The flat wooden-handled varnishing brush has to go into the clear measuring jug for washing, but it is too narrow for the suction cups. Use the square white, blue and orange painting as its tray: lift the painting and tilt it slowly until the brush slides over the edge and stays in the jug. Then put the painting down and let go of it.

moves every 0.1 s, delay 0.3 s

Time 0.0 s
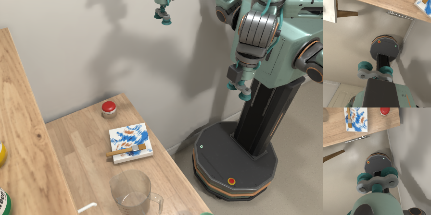C548 R497607440500600500447500585040e547560495 L550625373501600501447500585040e621563379

hold
R500500500 L497502501
L491506504500499500500
L481513508501495500500
L470520512502489501500
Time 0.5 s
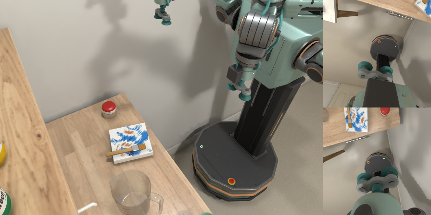C548 R497607440500600500447500585040e547560495 L550625373501600501447500585040e621563379

L461526515503485501500
L458529517503484502500
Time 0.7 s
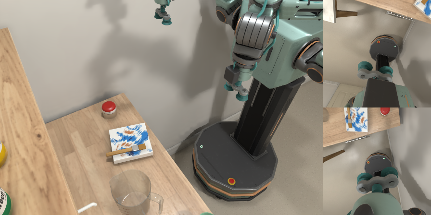C548 R497607440500600500447500585040e547560495 L547627375501600501444500583040e617564379

L458531518503484502500
L459530518503484503500
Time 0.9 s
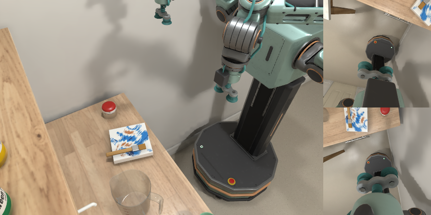C548 R497607440500600500447500585040e547560495 L539633378500600503436498577040e610568378

L459530518503483503500
L458531517503483503500
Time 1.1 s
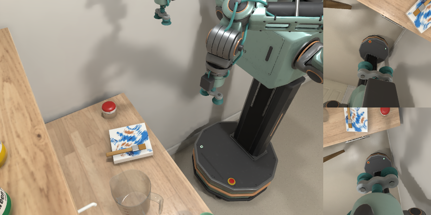C548 R497607440500600500447500585040e547560495 L530639381499600505428496569040e602572377

L459531517502483503500
L459533517502483503500
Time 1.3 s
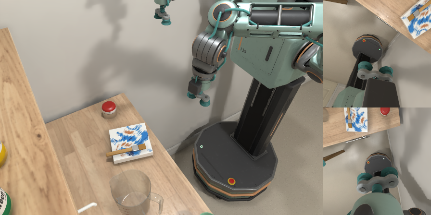C548 R497607440500600500447500585040e547560495 L521646385497600506420494559040e594577377

L459533517502483503500
L460533516502483504500
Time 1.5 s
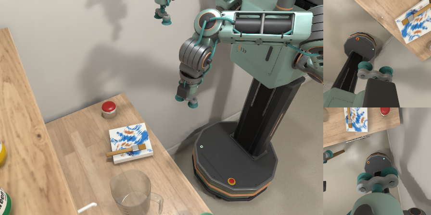C548 R497607440500600500447500585040e547560495 L513652389495600508413492549040e587582378

L461533516502482504500
L462533516502482504500
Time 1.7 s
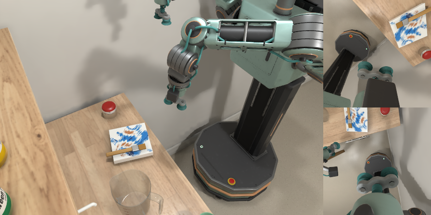C548 R497607440500600500447500585040e547560495 L504660392492599508408490538040e579588381

L464533515501481504500
L466533513501481505500
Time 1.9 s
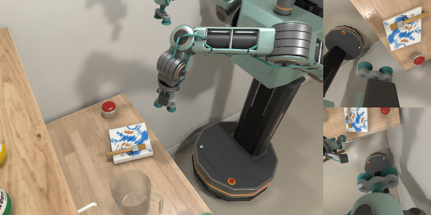C548 R497607440500600500447500585040e547560495 L496667396489599508404488525040e572595383

L470531511501482505500
L474529510501482504500
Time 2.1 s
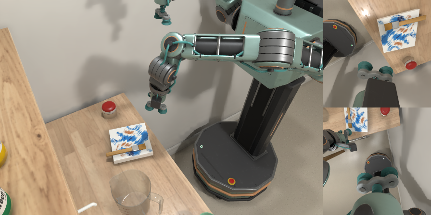C548 R497607440500600500447500585040e547560495 L488674399486599508402485512040e566602388

L478528508501481504500
L481525506500482504500
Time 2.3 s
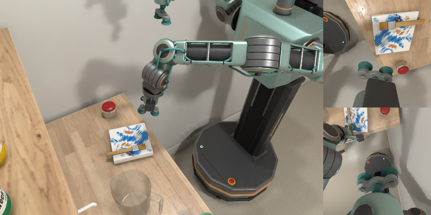C548 R497607440500600500447500585040e547560495 L482680402483598507402483499040e562608391

L486521504499487504500
L491517503499493503500
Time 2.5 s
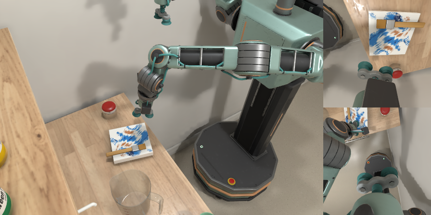C548 R497607440500600500447500585040e547560495 L477687404480598505403481485040e558614395

L495511501500497501500
hold
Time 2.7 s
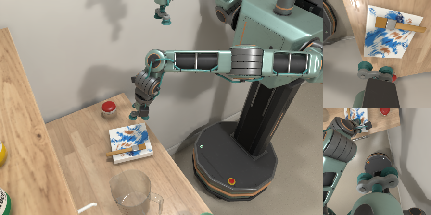C548 R497607440500600500447500585040e547560495 L474691404477597502405478476040e556618397

hold
hold
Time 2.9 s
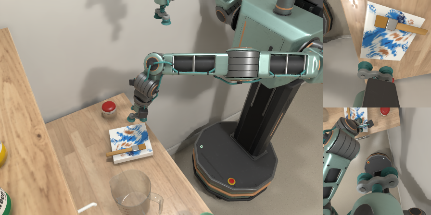C548 R497607440500600500447500585040e547560495 L473694405476597502406478473040e555621398

L496508500
L492518500
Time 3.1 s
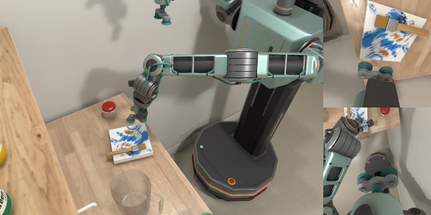C548 R497607440500600500447500585040e547560495 L473694405477597502406478473040e555621398

L492527500499500501500
L493530499
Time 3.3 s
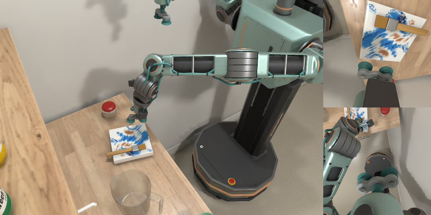C548 R497607440500600500447500585040e547560495 L472695405476597502406478473040e555622399

L496526500
L499519500
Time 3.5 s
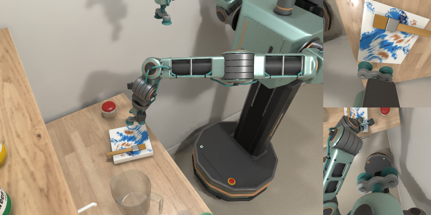C548 R497607440500600500447500585040e547560495 L470701405476597501406477473040e553626401

L500513500
L500510500
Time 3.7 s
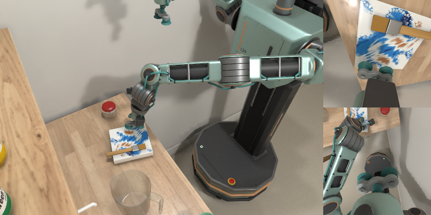C548 R497607440501600500447500585040e547560495 L469707405476597501406477473040e553631403

L500508500
L500506500
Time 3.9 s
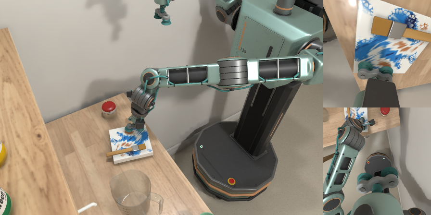C548 R497607440500600500447500585040e547560495 L469710405476597501407477473040e552633403

L500503500
hold
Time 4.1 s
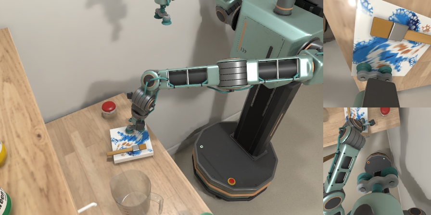C548 R497607440500600500447500585040e547560495 L469711405476597501407477473040e552634403

L500501500500500500460
hold
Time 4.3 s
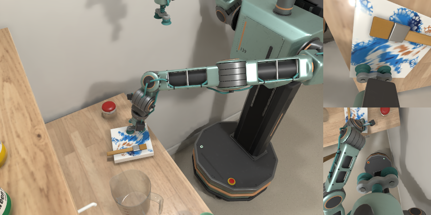C548 R497607440500600500447500585040e547560495 L469712405476597501406477473040e552634403

hold
hold
hold
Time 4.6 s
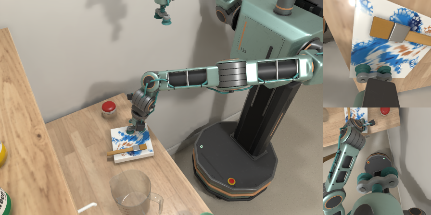C548 R497607440500600500447500585040e547560495 L469712405476597501406477473040e552635404

hold
L499499500
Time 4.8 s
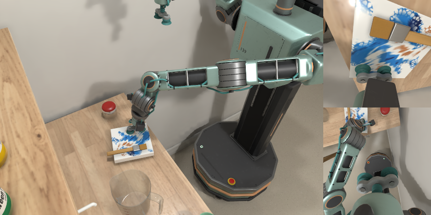C548 R497607440500600500447500585040e547560495 L469712405476597501406477473000e552635404

L498496500
L498492499
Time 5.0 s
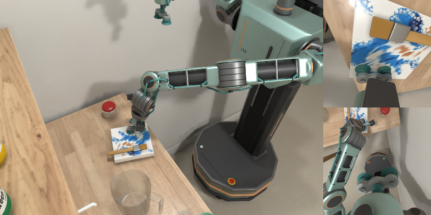C548 R497607440500600500447500585040e547560495 L470712405477597501406478473000e552635405

L498484499
L497477499
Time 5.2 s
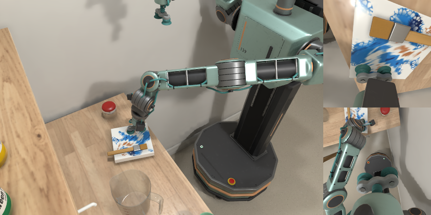C548 R497607440500600500447500585040e547560495 L470712405478597502406479473000e552635405

L497473500498500503500
L496475501
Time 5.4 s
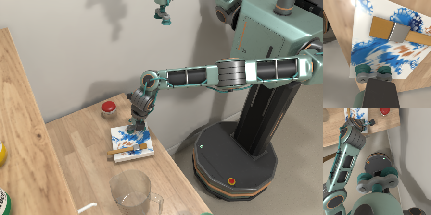C548 R497607440501600500447500585040e547560495 L470710405478597502406479473000e552633404

L496481500
L496488500
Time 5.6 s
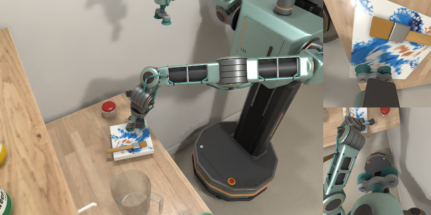C548 R497607440500600500447500585040e547560495 L469705405477597502406479473000e552629404

hold
L498498500498500503500
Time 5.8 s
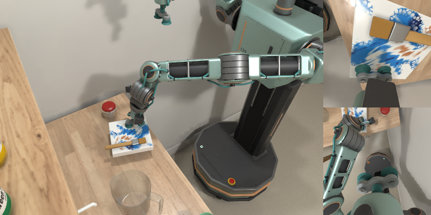C548 R497607440500600500447500585040e547560495 L469699405477597501406478473000e553627405

hold
hold
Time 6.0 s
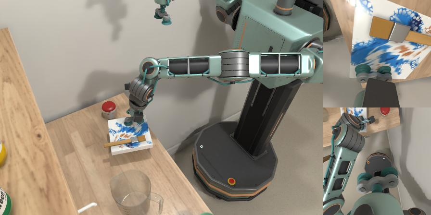C548 R497607440500600500447500585040e547560495 L468697405477597501406478473000e552627406

L498497499
L498494499499501503500
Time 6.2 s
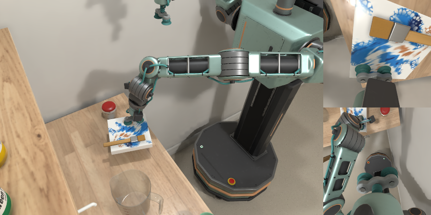C548 R497607440501600500447500585040e547560495 L468697405476597501406477473000e553626405

L499489498499504503500
L500486497498507502500
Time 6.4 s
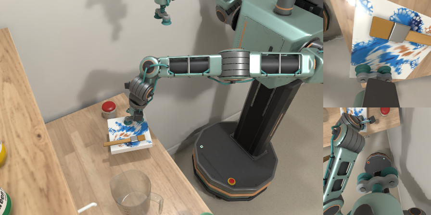C548 R497607440500600500447500585040e547560495 L468697405476597501406477473000e553626405

L501483495498511501500
L501481493498514501500
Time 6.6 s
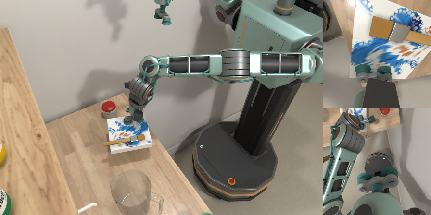C548 R497607440501600500447500585040e547560495 L468696405475597501406476474000e553624404

L502479490499516501500
L503478487499517501500
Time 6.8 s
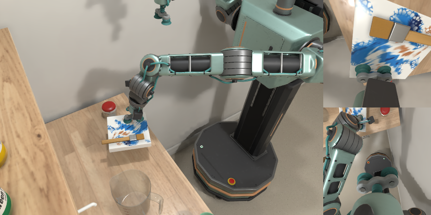C548 R497607440500600500447500585040e547560495 L469693404475597502405476480000e554622403

L504479484498518502500
L505481482498518502500
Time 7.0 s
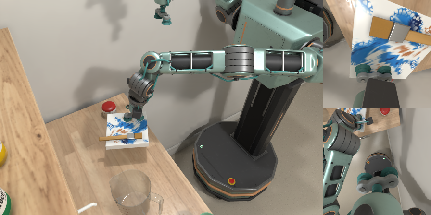C548 R497607440500600500447500585040e547560495 L469688402476597504403477491000e555619402

L505482480499518502500
L506485480500518502500
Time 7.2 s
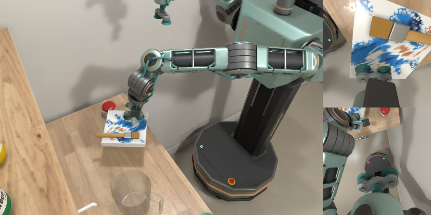C548 R497607440501600500447500585040e547560495 L470684399478597507403478504000e556616400

L506487478500518502500
L507488476500519502500
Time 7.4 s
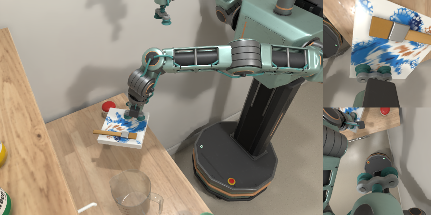C548 R497607440500600500447500585040e547560495 L472680395479597509404478517000e557613398

L507489475500519502500
L507491475500518502500
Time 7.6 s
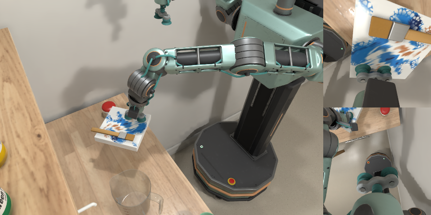C548 R497607440501600500447500585040e547560495 L473677391480597512407478529000e559611396

L507494476500518502500
L507496475501518502500
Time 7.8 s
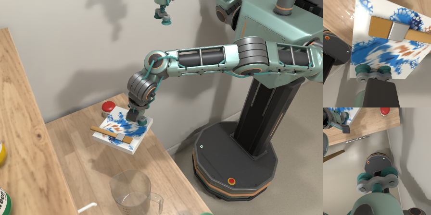C548 R497607440501600500447500585040e547560495 L475675386482597514412478542000e560610394

L507498476501518502500
L507500476501518502500
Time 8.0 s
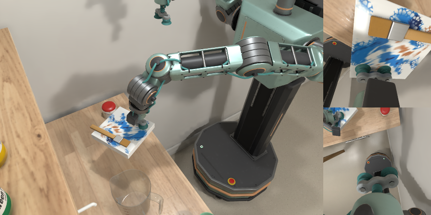C548 R497607440500600500447500585040e547560495 L476673381485597516419478554000e560610392

L506501479501517502500
L504502482501515502500
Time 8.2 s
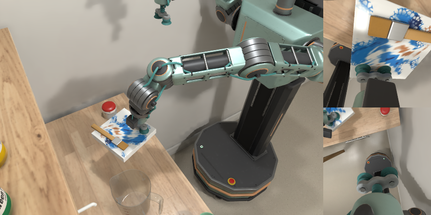C548 R497607440500600500447500585040e547560495 L478672376487597519426478564000e561611390

L503503486501512502500
L503503489501509502500
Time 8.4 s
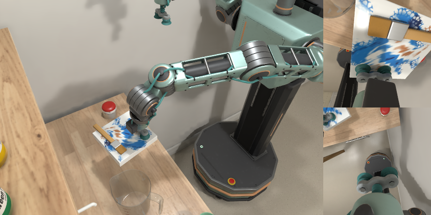C548 R497607440500600500447500585040e547560495 L480672371490597520436478573000e561613389

L502502491502506502500
L502502493
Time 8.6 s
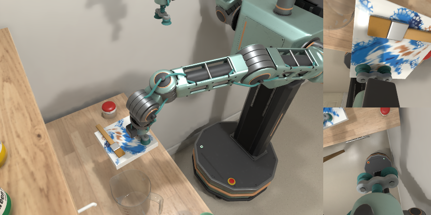C548 R497607440500600500447500585040e547560495 L481673368492597521444478580000e561615388

L501501496502501501500
L500500498
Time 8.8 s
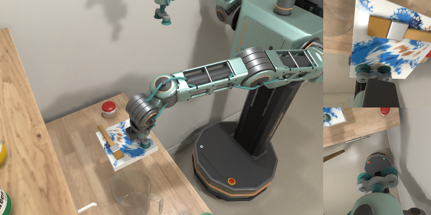C548 R497607440501600500447500585040e547560495 L481674366493598521449478583000e561616387

L499500500
L499500500502500502500
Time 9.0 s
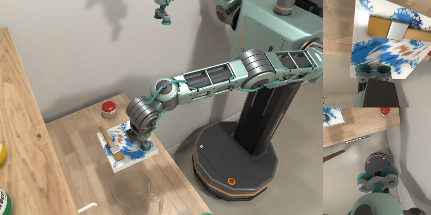C548 R497607440500600500447500585040e547560495 L482674364493597522450478583000e561617386

hold
L499499499503500503500
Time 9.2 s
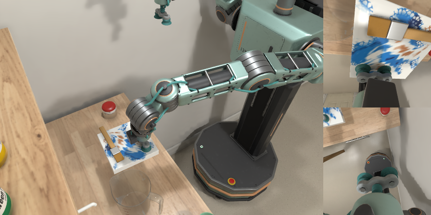C548 R497607440500600500447500585040e547560495 L482674364494597522450478584000e561617386

L499498499504500503500
L498497500506500504500
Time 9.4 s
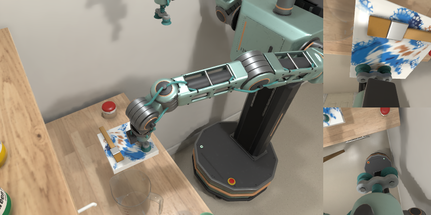C548 R497607440501600500447500585040e547560495 L482674364494597522450478584000e561617386

L497497500508500505500
L497497498508500505500
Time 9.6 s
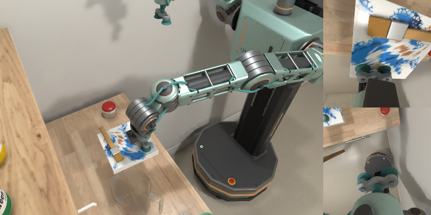C548 R497607440500600500447500585040e547560495 L482674364493597523450477583000e561617386

L497497498508500505500
L498497499508500505500
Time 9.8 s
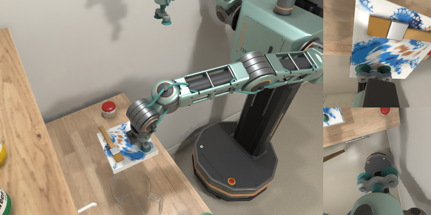C548 R497607440500600500447500585040e547560495 L481674364491596526450473583000e561618384

L499496499508500506500
L500496499507500505500
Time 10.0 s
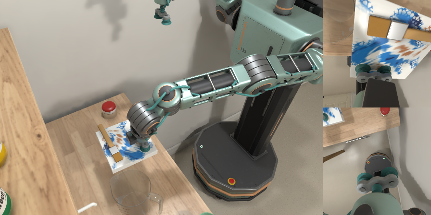C548 R497607440500600500447500585040e547560495 L481673364489595530451468581000e562619383

L500497500506500505500
L500498499506500504500
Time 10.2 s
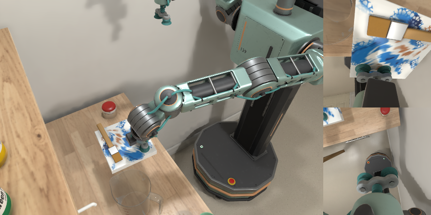C548 R497607440501600500447500585040e547560495 L480673364486593535452463580000e563619381

L499498499505500504500
L499499499505500504500
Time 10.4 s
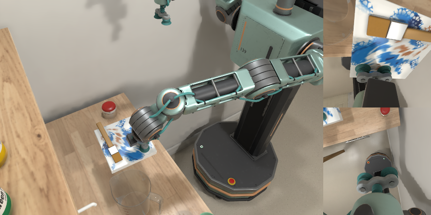C548 R497607440500600500447500585040e547560495 L481672364484591538453459578000e564618379

L500497500505500504500
L500498500505500504500
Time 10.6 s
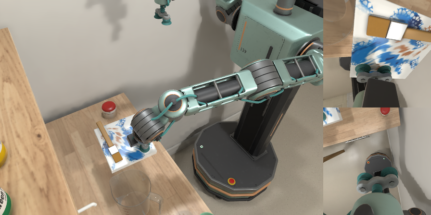C548 R497607440500600500447500585040e547560495 L481671364483590541454456577000e564619378

L500498500505500504500
L500498499505500503500
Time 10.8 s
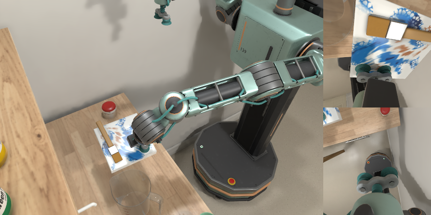C548 R497607440501600500447500585040e547560495 L480671364481588543455454576000e565618377

L500498499505500503500
L500498499505500504500
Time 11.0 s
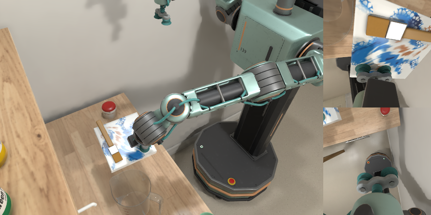C548 R497607440500600500447500585040e547560495 L481671364480587545455451575000e566618376

L500498500505500504500
L500498499505500504500
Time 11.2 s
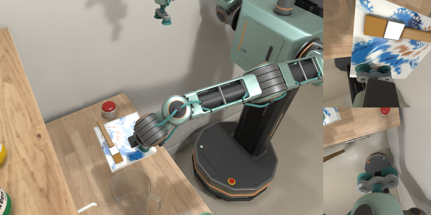C548 R497607440500600500447500585040e547560495 L481670363479586547456449574000e566619375

L500498499505500504500
L499498499505500504500
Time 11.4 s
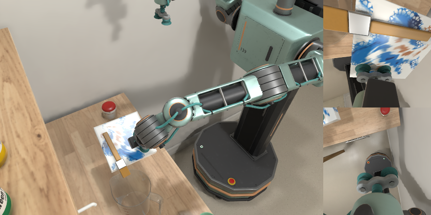C548 R497607440501600500447500585040e547560495 L481670363477584549457447573000e567619373

L499499500505500503500
L500499500505500503500
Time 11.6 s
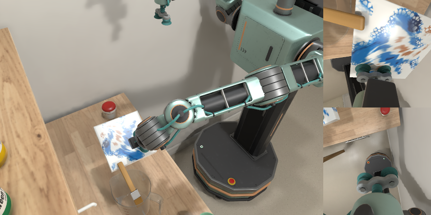C548 R497607440500600500447500585040e547560495 L481670363476583551458444571000e568619372

L500499500505500503500
L500498500504500503500
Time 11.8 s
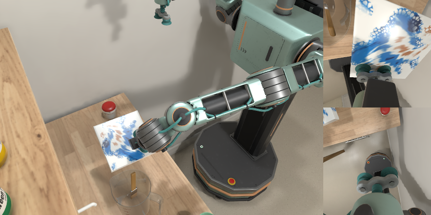C548 R497607440500600500447500585040e547560495 L481669363475581553459442570000e568620372

L500499500503500503500
hold
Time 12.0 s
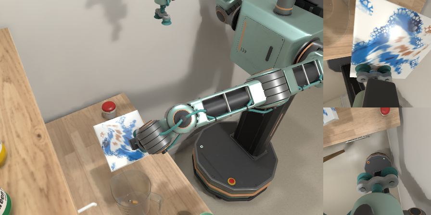C548 R497607440500600500447500585040e547560495 L481669363474580554459440569000e569620371

hold
hold
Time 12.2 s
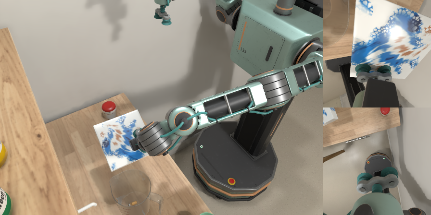C548 R497607440500600500447500585040e547560495 L481669363473579556460439568000e569620370

L500499502500500500500
L501499506497499499500
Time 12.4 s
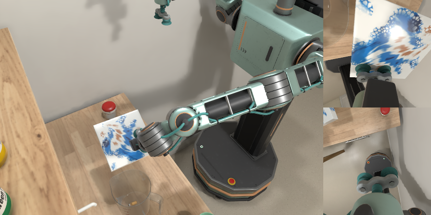C548 R497607440500600500447500585040e547560495 L481669363473578556460438568000e569620370

L501501511493499496500
L502503515489500494500
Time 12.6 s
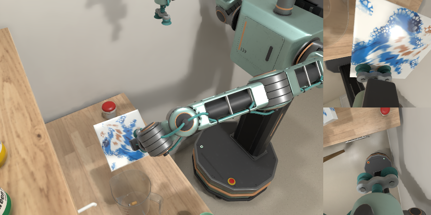C548 R497607440500600500447500585040e547560495 L481669363474579555460439568000e569620370

L502509517487500492500
L503515518486499491500
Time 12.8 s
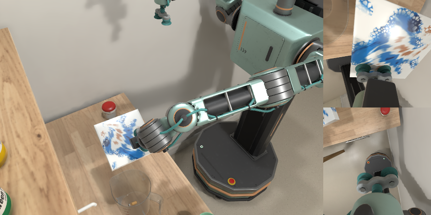C548 R497607439500600500447500585040e547560495 L481669365476583550457444571000e569616372

L503523519486499491500
L503529519487499492500
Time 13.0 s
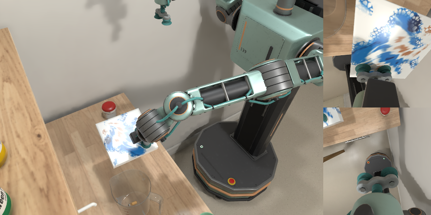C548 R497607440500600500447500585040e547560495 L482671369482589541454455576000e567612376

L503539519492499496500
L503547518
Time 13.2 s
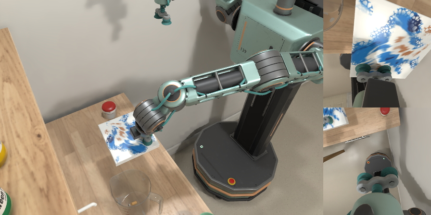C548 R497607440500600500447500585040e547560495 L483675373489594531450468580000e565610382

L503552514501499501500
L502550509
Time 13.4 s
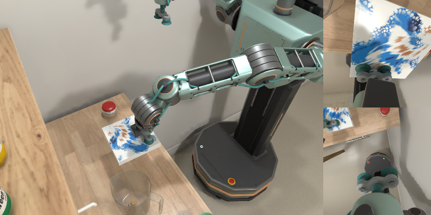C548 R497607440501600500447500585040e547560495 L484683377493597523448477582000e563611386

L500542506
L500532504
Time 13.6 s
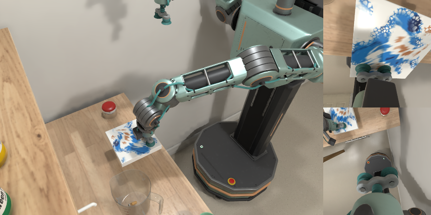C548 R497607440500600500447500585040e547560495 L484694380494597522448478582000e561615386

L500523502
L500516501
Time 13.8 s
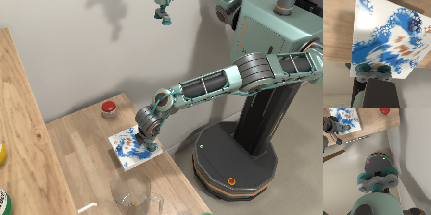C548 R497607439500600500447500585040e547560495 L485704382494597522447478582000e560620386

L500510500
L500507499
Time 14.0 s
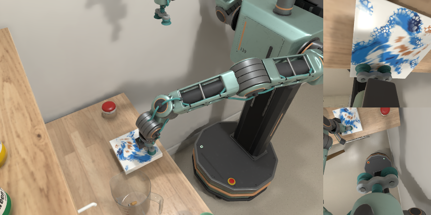C548 R497607440501600500447500585040e547560495 L485709382494597522447478582000e559624386

L499504499
hold
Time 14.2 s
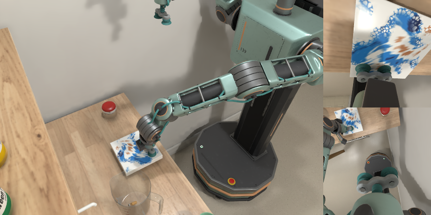C548 R497607440500600500447500585040e547560495 L485712382494597522447478582000e559625386

hold
L500503500
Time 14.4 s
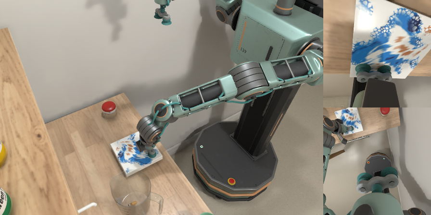C548 R497607440500600500447500585040e547560495 L485712382494597522447478582000e559626386

hold
hold
L500503500500500500530
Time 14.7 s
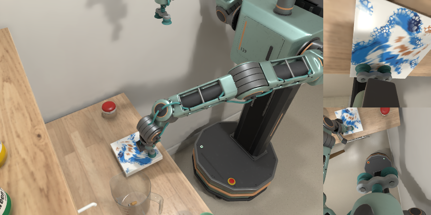C548 R497607440500600500447500585040e547560495 L485712382494597522447478582000e559626386

hold
hold
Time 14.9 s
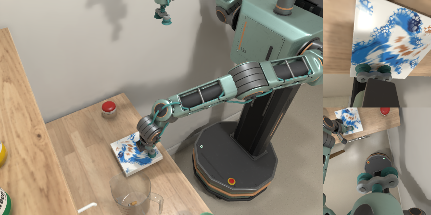C548 R497607440500600500447500585040e547560495 L485712382494597522447478582000e559626386

hold
hold
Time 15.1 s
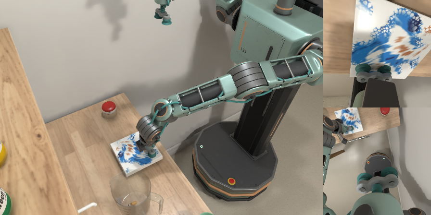C548 R497607440500600500447500585040e547560495 L485712382494598521447479582000e559626386

hold
L500500500
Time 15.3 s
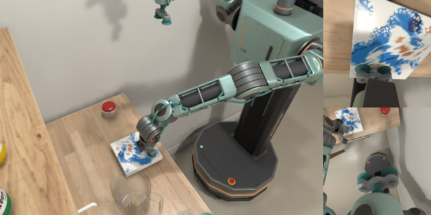C548 R497607440501600500447500585040e547561495 L485712382494597522447478582040e559626386

L500495500
L500487500
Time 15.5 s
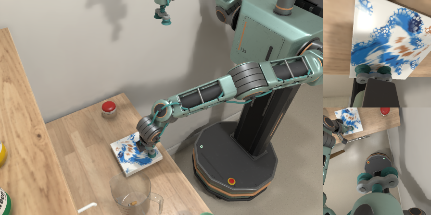C548 R497607440500600500447500585040e547560495 L485712382494597522447478582040e559626386

L501474498
L502461496e506478498
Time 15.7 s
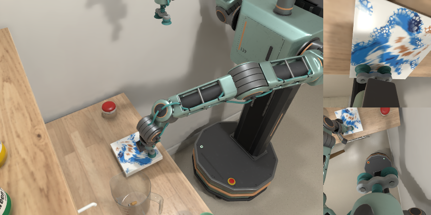C548 R497607440500600500447500585040e547560495 L485712382494597522447478582040e559625386

L503456494
L503458492
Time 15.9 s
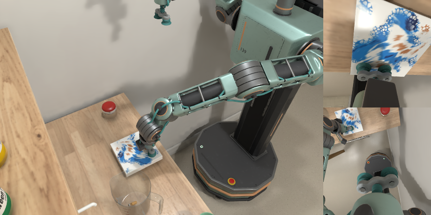C548 R497607440501600500447500585040e547561495 L485707382494597522447478582040e560622385

L502469493
L502481495
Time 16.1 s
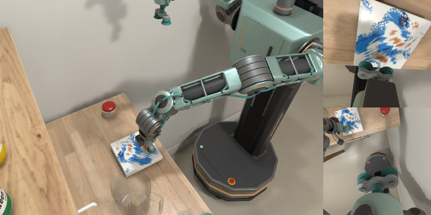C548 R497607440501600500447500585040e547561495 L485698381493597522447478582040e561617385

L501491498
L500497499
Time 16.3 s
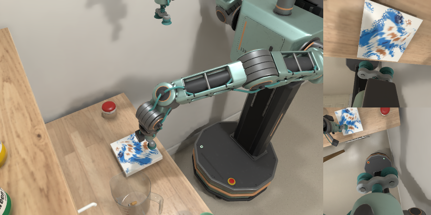C548 R497607440500600500447500585040e547561495 L486690379493597522447478582040e563613385

L500499500
hold
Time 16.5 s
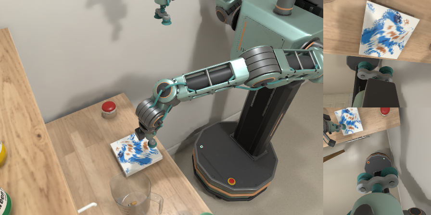C548 R497607440501600500447500585040e547561495 L486688378494597522447478582040e563611385

hold
hold
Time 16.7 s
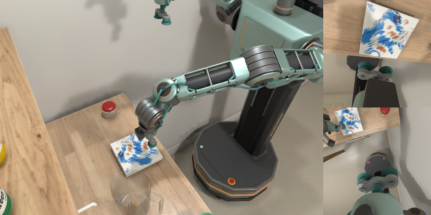C548 R497607440501600500447500585040e547561495 L486688378494597522447478582040e563611385

hold
hold
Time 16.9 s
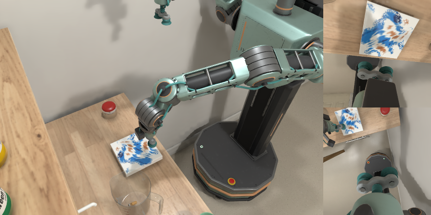C548 R497607440500600500447500585040e547561495 L486688378494597522447478582040e563611385

hold
hold
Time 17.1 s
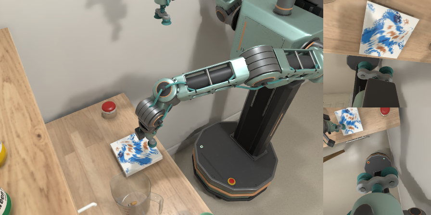C548 R497607440500600500447500585040e547561495 L486688378494597522447478582040e563611385

hold
hold
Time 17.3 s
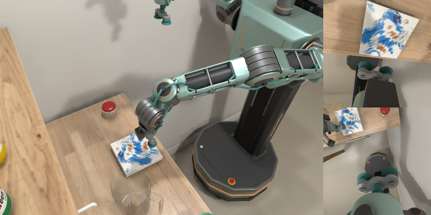C548 R497607440500600500447500585040e547561495 L486688378494597522447478582040e563611385

hold
hold
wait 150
done
